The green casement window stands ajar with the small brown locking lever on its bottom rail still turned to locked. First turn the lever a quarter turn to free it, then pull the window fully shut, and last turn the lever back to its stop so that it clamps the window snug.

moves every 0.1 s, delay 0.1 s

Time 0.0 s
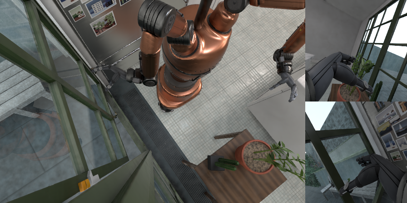C576 R446692323417508444444476579080t513490603i518589604m503590605r489590602e505625350 L663726319439520423429530564081t513510603i518411604m503411605r489410602e670657397

hold
Rt506503501i500503499m500501500
Rt531522501i501508497m500508499r500503499
Rt549548489i503521488m500519496r499511496
Rt544570472i504527481m500530487r497524487
Rt512577460i504524481m500529483r496526483
Rt491556467i502515486m500517489r497519486
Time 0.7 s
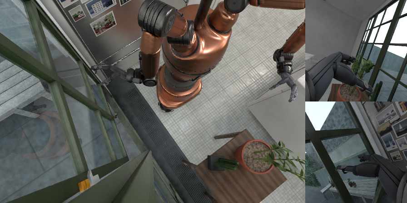C576 R446692323417508444444476579058t565541590i521612591m503613598r488606595e505625350 L663726319439520423429530564081t513510603i518411604m503411605r489410602e670657397

Rt483532481i501503497m501508493r498508494
Rt489510495i501500500
Rt494499504i501492508m500477514r501488509
Rt491491511i502484513m500430511r503448517
Rt485486514i501478516m501410478r506417491
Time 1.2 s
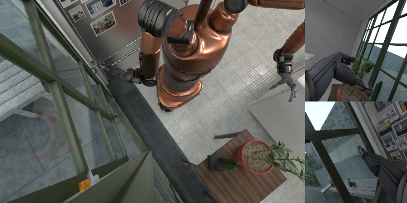C576 R446692323417508444444476579019t550583566i523616587m504615597r486613591e505625350 L663726319439520423429530564081t513510603i518411604m503411605r489410602e670657397

Rt480486511i502484510m501432454r505426458
Rt484490505i501490505r504460451
Rt490496501i500493503
Rt497498499r500500490
Rt500497501m500501495r500500495
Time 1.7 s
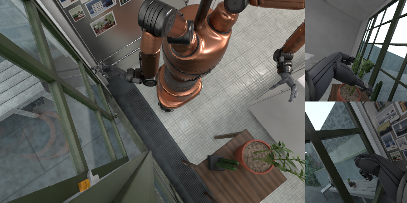C576 R446692323417508444444476579000t527568578i525594601m505533558r492531554e505625350 L663726319439520423429530564081t513510603i518411604m503411605r489410602e670657397

R502498497501500501500r500501496
R504496491503499502500t500498501
R507493484505499503500m500500499
R511490478507499505500
R513486472510498507500
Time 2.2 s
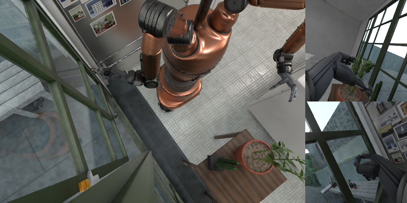C576 R448690318418508444444470577000t528566579i524592602m505534554r492532549e506626348 L663726319439520423429530564081t513510603i518411604m503411605r489410602e670657397

R515482468512497508500
R515480466513497509500 L500499501
R514479466514497509500
R512479468514497510500
R510478471514497510500 L500500500
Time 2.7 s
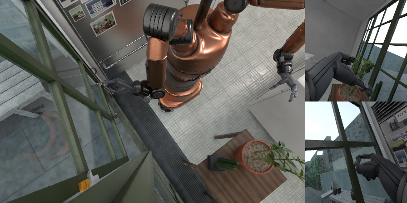C576 R456679299419509442448444564000t528566579i524592602m505534554r492532549e509626346 L663726319439520423429530564081t513510603i518411604m503411605r489410602e670657397

R508479473515497510500
R507478475515497510500
R505478477514496510500
R504478479514496510500
R503478480515497510500
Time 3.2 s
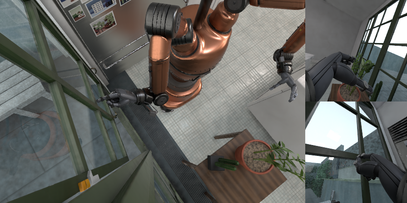C576 R460668285421510440458419542000t528566579i524592602m505534554r492532549e510624348 L663726319439520423429530564081t513510603i518411604m503411605r489410602e670657397

R502478482515497510500
R501479483514497509500
R500479484514497510500
R500479485515497510500
R499478485515497510500
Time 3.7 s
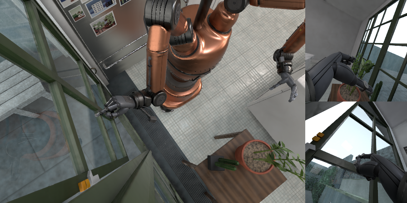C576 R461656275422513439473405515000t528566579i524592602m505534554r492532549e509622355 L663726319439520423429530564081t513510603i518411604m503411605r489410602e670657397

R499479485514496509500
R499479485514496509500
R499480485515497510500
R499480485515497510500
R499480484514497510500
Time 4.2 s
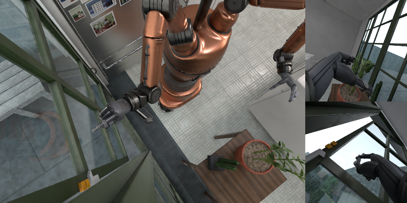C576 R461645266423516438491401485000t528566579i524592602m505534554r492532549e508620362 L663726319439520423429530564081t513510603i518411604m503411605r489410602e670657397

R499481484514497509500
R499482483515497509500
R500481482514497509500
R501482481514497509500
R502484481514496509500
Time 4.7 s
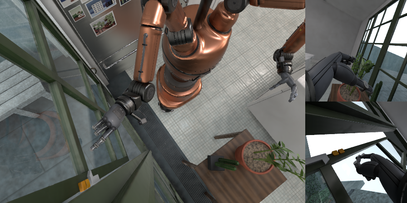C576 R461634256423519439510409459000t528566579i524592602m505534554r492532549e508619365 L663726319439520423429530564081t513510603i518411604m503411605r489410602e670657397

R503486482512497508500
R503488483510498507500
R502491486508498505500
R502494490505498504500
R501496495503499502500
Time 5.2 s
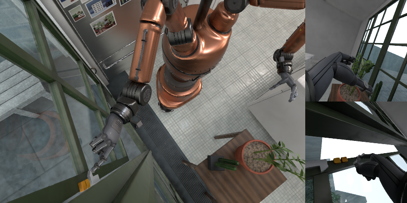C576 R462628247423521439524422443000t528566579i524592602m505534554r492532549e508620363 L663726319439520423429530564081t513510603i518411604m503411605r489410602e670657397

hold
R500499500500500500500
hold
R500500500
R500503499
R499508497
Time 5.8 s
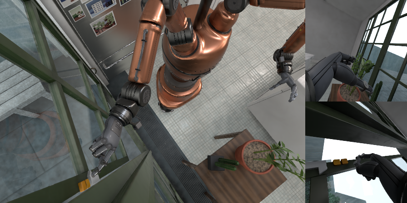C576 R462627246423521439525423442000t528566579i524592602m505534554r492532549e508620362 L663726319439520423429530564081t513510603i518411604m503411605r489410602e670657397

R497513492
R495516486
R494514483
R493509483
R493504484
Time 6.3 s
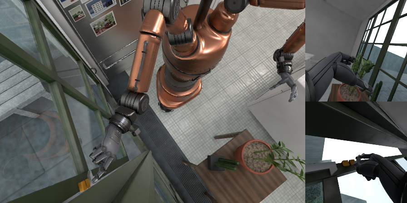C576 R460634239423521439525423442000t528566579i524592602m505534554r492532549e509623353 L663726319439520423429530564081t513510603i518411604m503411605r489410602e670657397

R494501486
R494499490
R493499494
R494500500
R496500505
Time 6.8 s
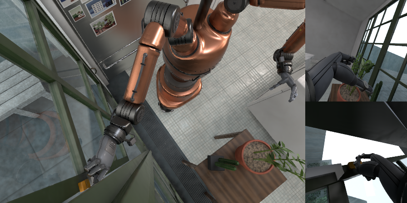C576 R457635233423521439525423442000t528566579i524592602m505534554r492532549e509625348 L663726319439520423429530564081t513510603i518411604m503411605r489410602e670657397

R497499508
R497499508
R497499506
R497499505
R500500500
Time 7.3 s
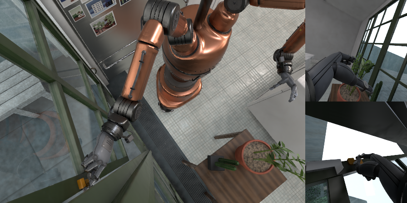C576 R455635237423521439525423442000t528566579i525593602m505534554r492532549e508624350 L663726319439520423429530564081t513510603i518411604m503411605r489410602e670657397

R504502492
R505509489
R503520492
R500519499
R498511506
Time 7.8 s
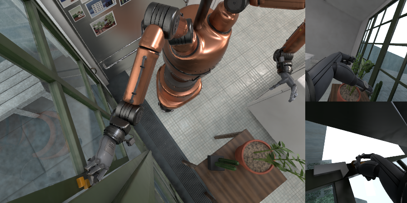C576 R456641233423521439525423442000t528566579i524592602m505534554r492532549e509626346 L663726319439520423429530564081t513510603i518411604m503411605r489410602e670657397

R497503509
R497500508
R497500506
R497500505
R500500500
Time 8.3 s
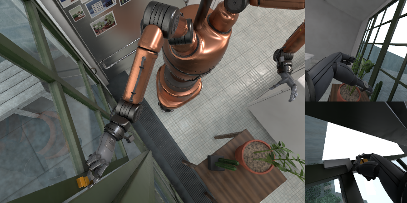C576 R455643237423521439525423442000t528566579i525593602m505534554r492532549e508625348 L663726319439520423429530564081t513510603i518411604m503411605r489410602e670657397

R504501491i499499500
R505511489
R503524493
R501531497
R500532499
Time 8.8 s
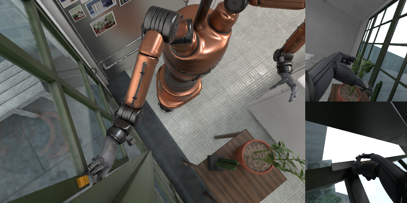C576 R456650233423521439525423442000t528566579i524592602m505534554r492532549e509628342 L663726319439520423429530564081t513510603i518411604m503411605r489410602e670657397

R499524503
R497512507
R497504508
R497500507
R497499506
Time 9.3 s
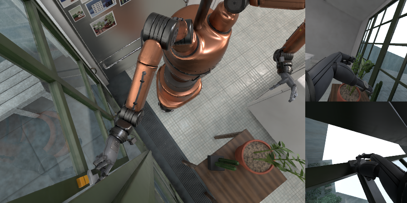C576 R456659236423521439526423442000t528566579i524593602m505534554r492532549e508629341 L663726319439520423429530564081t513510603i518411604m503411605r489410602e670657397

R497499506
R500499503
R503499499
R507499501
R511499507
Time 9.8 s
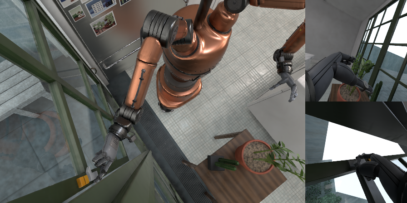C576 R456658237423521439525423442000t528566579i524592602m505534554r492532549e508628342 L663726319439520423429530564081t513510603i518411604m503411605r489410602e670657397

R512494516
R511489524
R507484528
R501481528
R497482523
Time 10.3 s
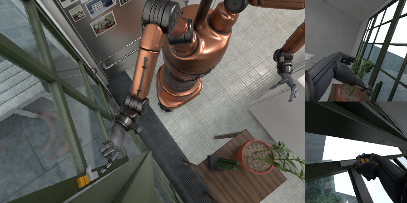C576 R461653248423521439525423442000t528566579i524592602m505534554r492532549e508622356 L663726319439520423429530564081t513510603i518411604m503411605r489410602e670657397

R495485516
R496490509
hold
R499499501
hold
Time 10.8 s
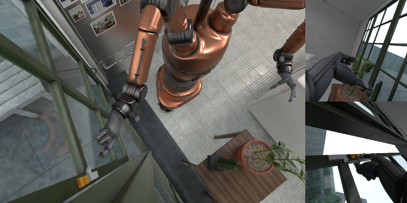C576 R459648254423521439525423442000t528566579i524592602m505534554r492532549e507620362 L663726319439520423429530564081t513510603i518411604m503411605r489410602e670657397

hold
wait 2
Rt499493508i498500501
Rt497471523i495499502m500500503r500500501
Rt492447527i492497502m501500505r500501503
Rt488438518i491496501m501502507r500501504
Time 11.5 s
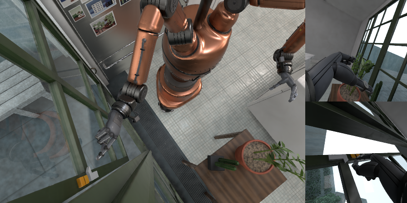C576 R459648254423521439525423442006t525544599i519592603m505534556r492532550e507620362 L663726319439520423429530564081t513510603i518411604m503411605r489410602e670657397

Rt488451506r500501504
Rt491468497m500502504r500501504
Rt496483496
hold
hold
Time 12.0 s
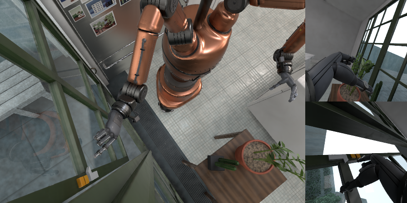C576 R459648254423521439525423442059t513491604i513589604m505536562r492533555e507620362 L663726319439520423429530564081t513510603i518411604m503411605r489410602e670657397

R500502500 L500502500
R500507500e500508500 L500507500e500507500
R500514500e500515501 L500514500e500514501
R500520500e500520500 L500520501e500520500
R500524501e500521498 L500524501e501523499
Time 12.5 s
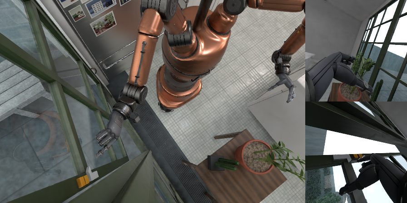C576 R459654254423521439525423442060t513489603i513589603m505536562r492534556e507626362 L663732319439520423429530564081t513510603i518411604m503411605r489410602e670663397

R500524501e500521498 L500524500e501524499
R500522500e500520499 L500522500e501522499
R500519500e500520500 L500519500e500519500
R500520500e500520500 L500519500e500520500
R499520501e500520500 L500520500e500520500
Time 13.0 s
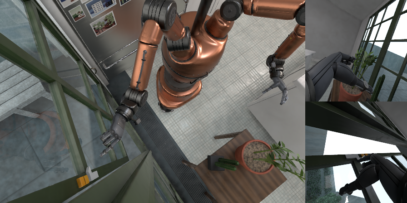C576 R459666254423521439525423442060t513489603i513589603m505536562r492534556e507637361 L663745319439520423429530564081t513510603i518411604m503411605r489410602e671675397

R500519500e500520500 L500519500e500520500
R500518500e500520501 L500518500e499519500
R500519500e500520500 L500519501e500520500
R500519501e500520500 L499519501e500520500
R500519501e500520500 L499519500e500520500
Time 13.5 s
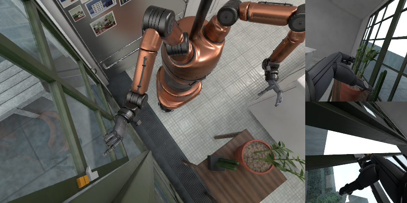C576 R459677254423521439525423442060t513489603i513589603m505536562r492534556e507648361 L663756320439520423429530564081t513510603i518411604m503411605r489410602e671686397

R499517500e500520502 L500517500e499518501
R500512500e500518503 L501512500e498513502
L500505500
hold
hold
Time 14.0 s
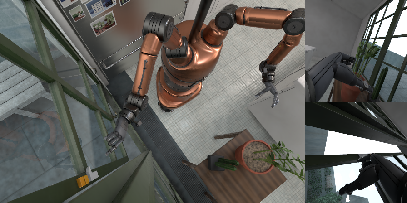C576 R459682254423521439525423442060t513489603i513589603m505536562r492534556e507655362 L663761319439520423429530564081t513510603i518411604m503411605r489410602e670692397

hold
hold
hold
R500507504500501499500t500501501i500500501
R500514507500501497500t500502501i500498501
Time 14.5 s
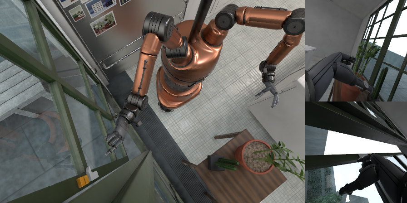C576 R459684255423521440524423441060t513489603i513589604m505536562r492534556e507655362 L663761319439520423429530564081t513510603i518411604m503411605r489410602e670692397

R500521510500502495500
R500528514500504494500t500504501i500496501
R499535518500505493500
R498541521500505492500t500505501i500496501
R497545522501505491500t500508502i500492502r500500499
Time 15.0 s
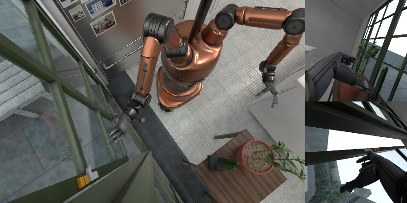C576 R459701264422531445511421440054t513494604i513584605m505536562r492534556e507656360 L663761319439520423429530564081t513510603i518411604m503411605r489410602e670692397

R497547523501506491500t499505500i499495500r500501500
R497547523500506492500t500509501i500490501m500500499r500500499
R495547522500505492500t500500499i500499499m500501500r500500501
R495547522500505491500t500501499i500499499
R494547522500505491500t500504500i500495500r500500499
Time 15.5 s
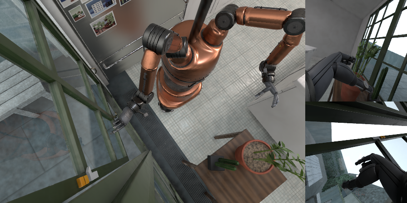C576 R456727276423544453492421440043t513501605i513576605m505537562r492534556e506660349 L663761319439520423429530564081t513510603i518411604m503411605r489410602e670692397

R494547522501505492500t500502500i500498500r500501500
R494547522501505492500t500507500i500492500r500500499
R494548522500505492500t500516499i501484499m500500497r500500498
R493548521500506492500t500502500i500497500m500499500r500500501e489529472
R492548521501506491500i500501500r500500501
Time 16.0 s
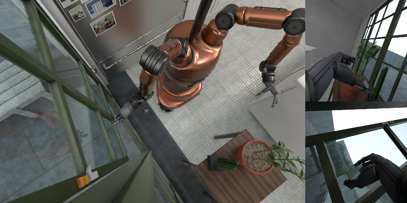C576 R453754289427555461474424441024t513513605i513563605m505537561r492534554e503673332 L663761319439520423429530564081t513510603i518411604m503411605r489410602e670692397

R492547521500505491500t499498500i499505500
R492547520500505492500m500500501
R492548519501505492500i500497500
R492548519500505491500t500500499i500499500
R491548520500505491500t501507499i501492499m500500499r500500499
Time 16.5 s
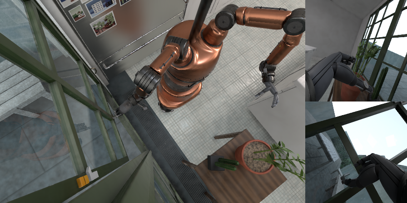C576 R449782300433567468456430444028t512511605i513566605m505536562r492534555e495694321 L663761319439520423429530564081t513510603i518411604m503411605r489410602e670692397

R490547519501506491500t500504500i500496500m500501500r500499500
R490547518501506491500t500505500r500499500
R490548517500506491500t500505500i500496500r499500500e482536499
R490548517500506490500t501512498i501488498m500500498r500500498
R489549516500506489500t500503500i500496500m500499500r500501500
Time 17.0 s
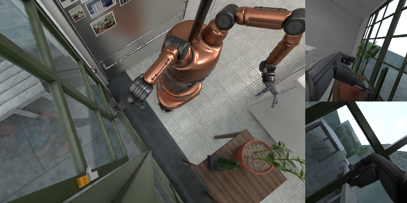C576 R443809310443578476438439450016t513519604i513558605m505537562r491534555e486715318 L663761319439520423429530564081t513510603i518411604m503411605r489410602e670692397

R489549514500507489500t500498500i500504500
R488547512501507488500i499508501m500500501
R488545510501507488500r500500501
R489538507500507489500
R491530504500506490500
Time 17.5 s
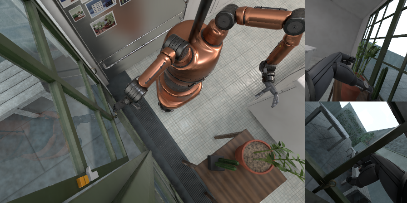C576 R437835317458589482421455459020t513517604i513562605m505537562r491534556e480731322 L663761319439520423429530564081t513510603i518411604m503411605r489410602e670692397

R494521501501505492500
R496512499501504494500
R498505499
hold
hold
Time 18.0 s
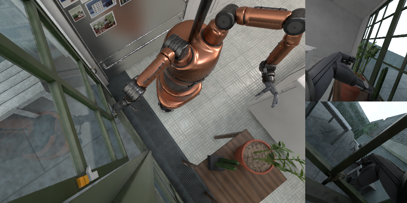C576 R435841317466593486415463463020t513517604i513562605m505537562r491534556e479734323 L663761319439520423429530564081t513510603i518411604m503411605r489410602e670692397

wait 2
R498506499t500501500i500499500
R497513498t500506499i500494499m500500499r500500499
R496520497t500502500i500497500m500500501r500499500
R495523497t500509499i501491499m500500499r500500499
R495520498t500498501i500501501m500500501r500500501
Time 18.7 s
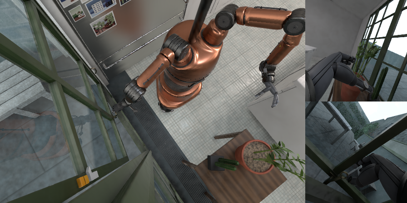C576 R434848316466593486415463463015t513520604i513559605m505537562r492534555e479742324 L663761319439520423429530564081t513510603i518411604m503411605r489410602e670692397

R495515499t500498501
R498508499
hold
R500500500r500500499
Rt500506500i500493500
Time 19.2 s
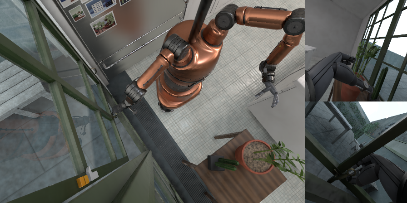C576 R433854315466593485415463463016t513519605i513560606m505537563r491534556e479746325 L663761319439520423429530564081t513510603i518411604m503411605r489410602e670692397

hold
Ri500493500
Rt500505500i501492500
Rt500505500i501493500
Ri501492500
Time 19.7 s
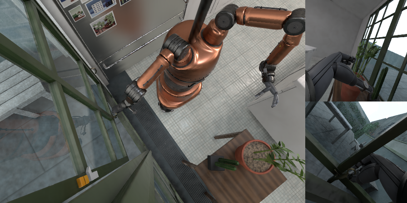C576 R432854315466593485415463463005t513526605i513551606m505537563r491534555e479746325 L663761319439520423429530564081t513510603i518411604m503411605r489410602e670692397

Rt500505500i501493499
Rt500505500i500497499
Rt500505500i500498499
Rt500505500
Rt500503499i501494498
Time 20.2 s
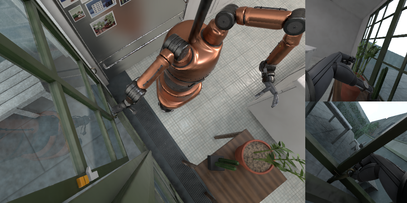C576 R432854315466593485415463463000t513533605i513547606m505537563r491534555e479746325 L663761319439520423429530564081t513510603i518411604m503411605r489410602e670692397

Rt501511495i503484494m500500498r500500499
Rt502521489i505474487m500500497r500500497
R501499499t504527484i507468481
R504499494502500501500t503525485m500500497
R508499488505500502500i506471482m500500497r500500498
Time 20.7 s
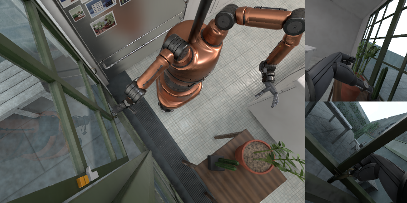C576 R432854315465593486415463463000t513538603i514543605m505537560r492534553e480746325 L663761319439520423429530564081t513510603i518411604m503411605r489410602e670692397

R512502479508499504500r500500498e515501487
R514507472512499505500t505523487m500500497r500500498e521507484 L501500500
R515514468514500506500r500500498e528516483
R516522468516500506500e530526487
R515530473517500506500t508521488i506473483m500500498r500501498e528536496
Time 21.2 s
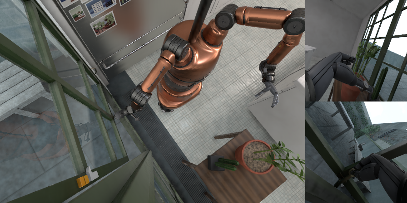C576 R437858303457590504418463456000t510541601i514542604m505537556r492534550e491753318 L663761319439520423429530564081t513510603i518411604m503411605r489410602e670692397

R512535479516499506500m500500498 L500500500
R512538485515499505500t508519488m500500498r500501498
R508536494513500504500t508518489m500501498
R506529501508500501500t508516491r500501499
R506520504
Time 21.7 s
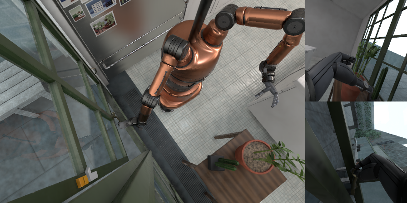C576 R439874294447580526423466446000t508547598i515541604m505538554r491535547e502777326 L663761319439520423429530564081t513510603i518411604m503411605r489410602e670692397

R505513505501500499500
R505509506
hold
hold
R504510506
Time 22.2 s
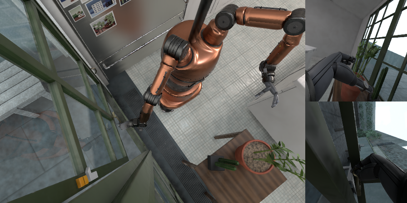C576 R440877294446580527423467446000t508547598i515541604m505539553r491536547e503780328 L663761319439520423429530564081t513510603i518411604m503411605r489410602e670692397

R503512506
R502512507500501499500
R502511507t508514491
hold
hold
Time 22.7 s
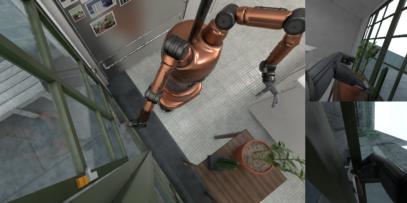C576 R439878294446579527423466446000t508547598i515539603m505539551r491536547e505786333 L664761320439520423429530564081t513510603i518411604m503411605r489410602e670692397

hold
R507508508
R510505509501499498500
R515503512501497498500
R521502516501496498500
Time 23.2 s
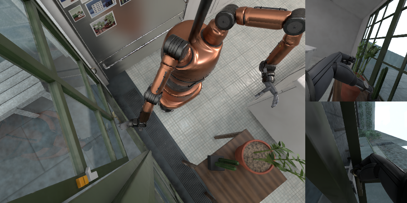C576 R440878294446580527424466445000t508548598i515540604m505539552r491536547e503780327 L663761319439520423429530564081t513510603i518411604m503411605r489410602e670692397

R525503520500495498500t508512493
R527503522500494499500t507512493 L502500502
R527503523501494499500
R526502522501494499500
R524502521500494499500 L501500501
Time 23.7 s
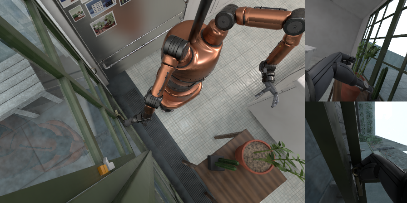C576 R449878302444580521429467437000t508548598i515541604m505539552r491536547e505773321 L663761319439520423429530564081t513510603i518411604m503411605r489410602e670692397

R521503520500494499500
R518502517501495499500
R516502515501497499500
R513503512500498499500
R510503510500498499500
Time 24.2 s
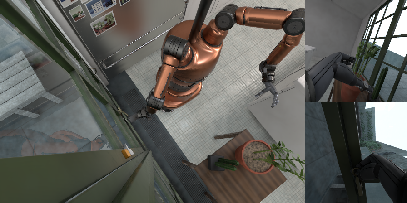C576 R456878308442580516435467432000t508548598i515541604m505539552r491536547e508773320 L663761319439520423429530564081t513510603i518411604m503411605r489410602e670692397

R509502510501498499500
R510503510
R511503511501499499500
R512503512
R512503512i506472482
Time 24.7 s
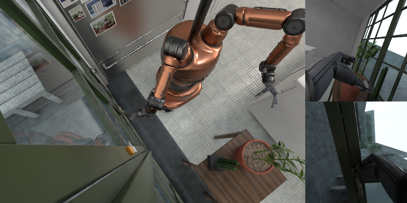C576 R457878309441580514437466430000t508549597i515542605m505539552r491536547e508773319 L663761319439520423429530564081t513510603i518411604m503411605r489410602e670692397

L501499501
hold
hold
R511498510 L502500502
R510492509
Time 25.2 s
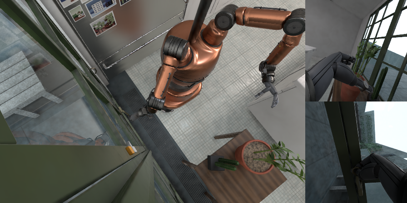C576 R457878309442580514437467430000t508549597i514544605m505539552r491536547e508772319 L663761319439521423429530564081t513510603i518411604m503411605r489410602e670692397

R508484508497500497500
R505477508493501494500
R501471511490501492500
R497468514489501491500
R494468519488500491500
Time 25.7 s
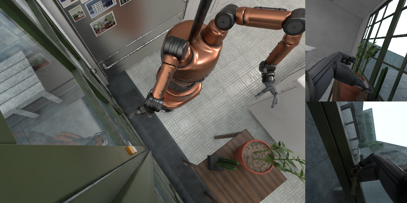C576 R455867311450586506433465435000t508548598i515542605m505539552r491536547e502760315 L663761319439520423429530564081t513510603i518411604m503411605r489410602e670692397

R491470524487500491500t508514491
R489475527487500490500 L502500502
R487480529487500491500
R488485528489500492500
R489489526492500494500i505475484
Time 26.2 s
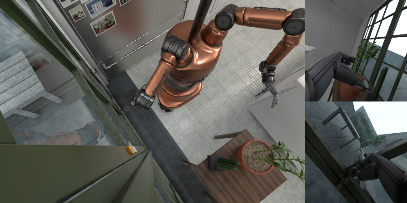C576 R448857321465592483427462444000t508544600i515540604m505538553r491536547e488754320 L663761319439521423429530564081t513510603i518411604m503411605r489410602e670692397

R492492522496500497500
R495493518
R498494514
hold
Rt508519489
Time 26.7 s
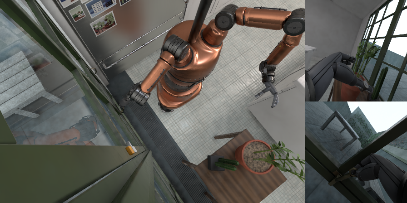C576 R444856326470592477425462446000t508543600i515539603m505538553r491536547e485754323 L663761319439521423429530564081t513510603i518411604m503411605r489410602e670692397

R501495510
hold
R500495511
R499495513
R498495514502501500500
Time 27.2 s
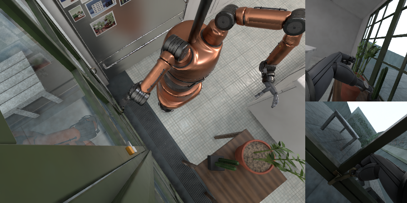C576 R444856326470592476425462446000t509543600i515539603m505538553r491536547e484755324 L663761319439521423429530564081t513510603i518411604m503411605r489410602e670692397

R501498501500500500500
hold
R501498503
hold
R501498504
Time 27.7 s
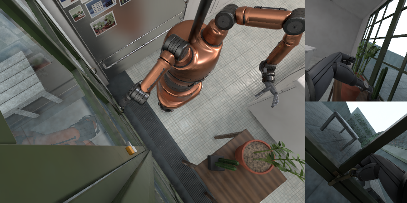C576 R444856326470592476425461446000t508543600i515538603m505538553r491536547e484755324 L663761319439520423429530564081t513510603i518411604m503411605r489410602e670692397

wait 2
R501498503
R502498502t507515491i504481488
Rt502506497i501492496
Rt500499500i500501500
Rt500497500i500503500
Rt500495501i499504500
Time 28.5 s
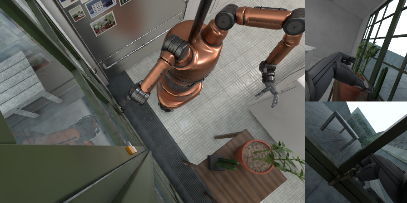C576 R444856326470592476425461446000t508543600i516540604m505538553r491536547e485755324 L663761319439520423429530564081t513510603i518411604m503411605r489410602e670692397

R501498502t502481503i498516501m500499504r500499503
Rt505475505i498519502m500500505r500498505
Rt506470505i498517502m500500505r500498506
Rt506469505i498507501m500500505r500499505
Rt505469504m500499504r500500504
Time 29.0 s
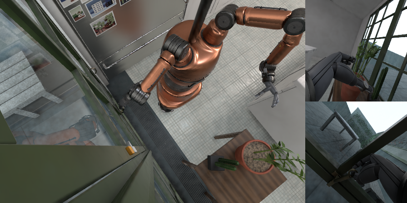C576 R444855326469592476425461446002t513533600i514557605m505538558r492534552e484754323 L663761320439520423429530564081t513510603i518411604m503411605r489410602e670692397

Rt503465502i499503500m500499504
R502501501t501476501i500503500
R502493502t497501500i500506500
R504487503t497511501
R505484504t497507500i500508500
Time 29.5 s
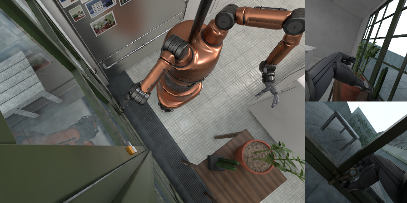C576 R445854327470592476425462446032t515504604i513562605m505537562r492534555e485752323 L663761319439520423429530564081t513510603i518411604m503411605r489410602e670692397

R508482506t499503500
R511480507t499497500i500507500
R514481509i500505500
R515483511
R515486511
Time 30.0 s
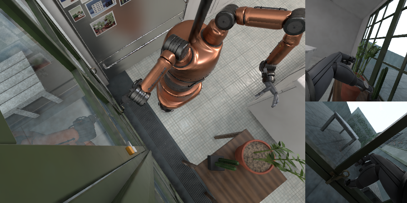C576 R451844331470592477425462446033t512508605i513571605m505537562r492534555e485746320 L663761319439520423429530564081t513510603i518411604m503411605r489410602e670692397

R513489509
R510493507
R508496506
hold
R501499501
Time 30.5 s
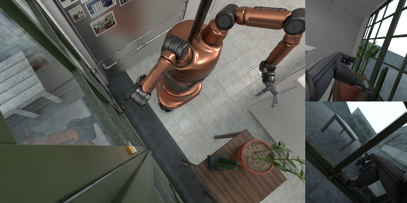C576 R457839335470592476425462446034t512507605i513572605m505537562r492534555e485745319 L663761319439520423429530564081t513510603i518411604m503411605r489410602e670692397

hold
hold
R500500500
hold
hold
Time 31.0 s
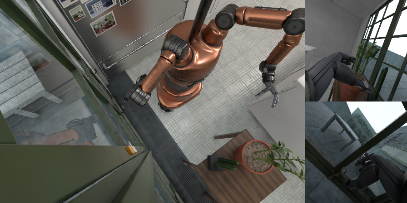C576 R457839335470592476425462446034t512507605i513572605m505537562r492534555e485745319 L663761319439520423429530564081t513510603i518411604m503411605r489410602e670692397

hold
hold
hold
hold
hold
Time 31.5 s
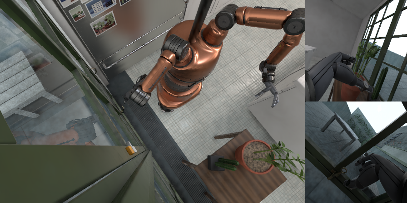C576 R457839335470592476425462446034t512507605i513572605m505537562r492534555e485745319 L663761319439520423429530564081t513510603i518411604m503411605r489410602e670692397

done
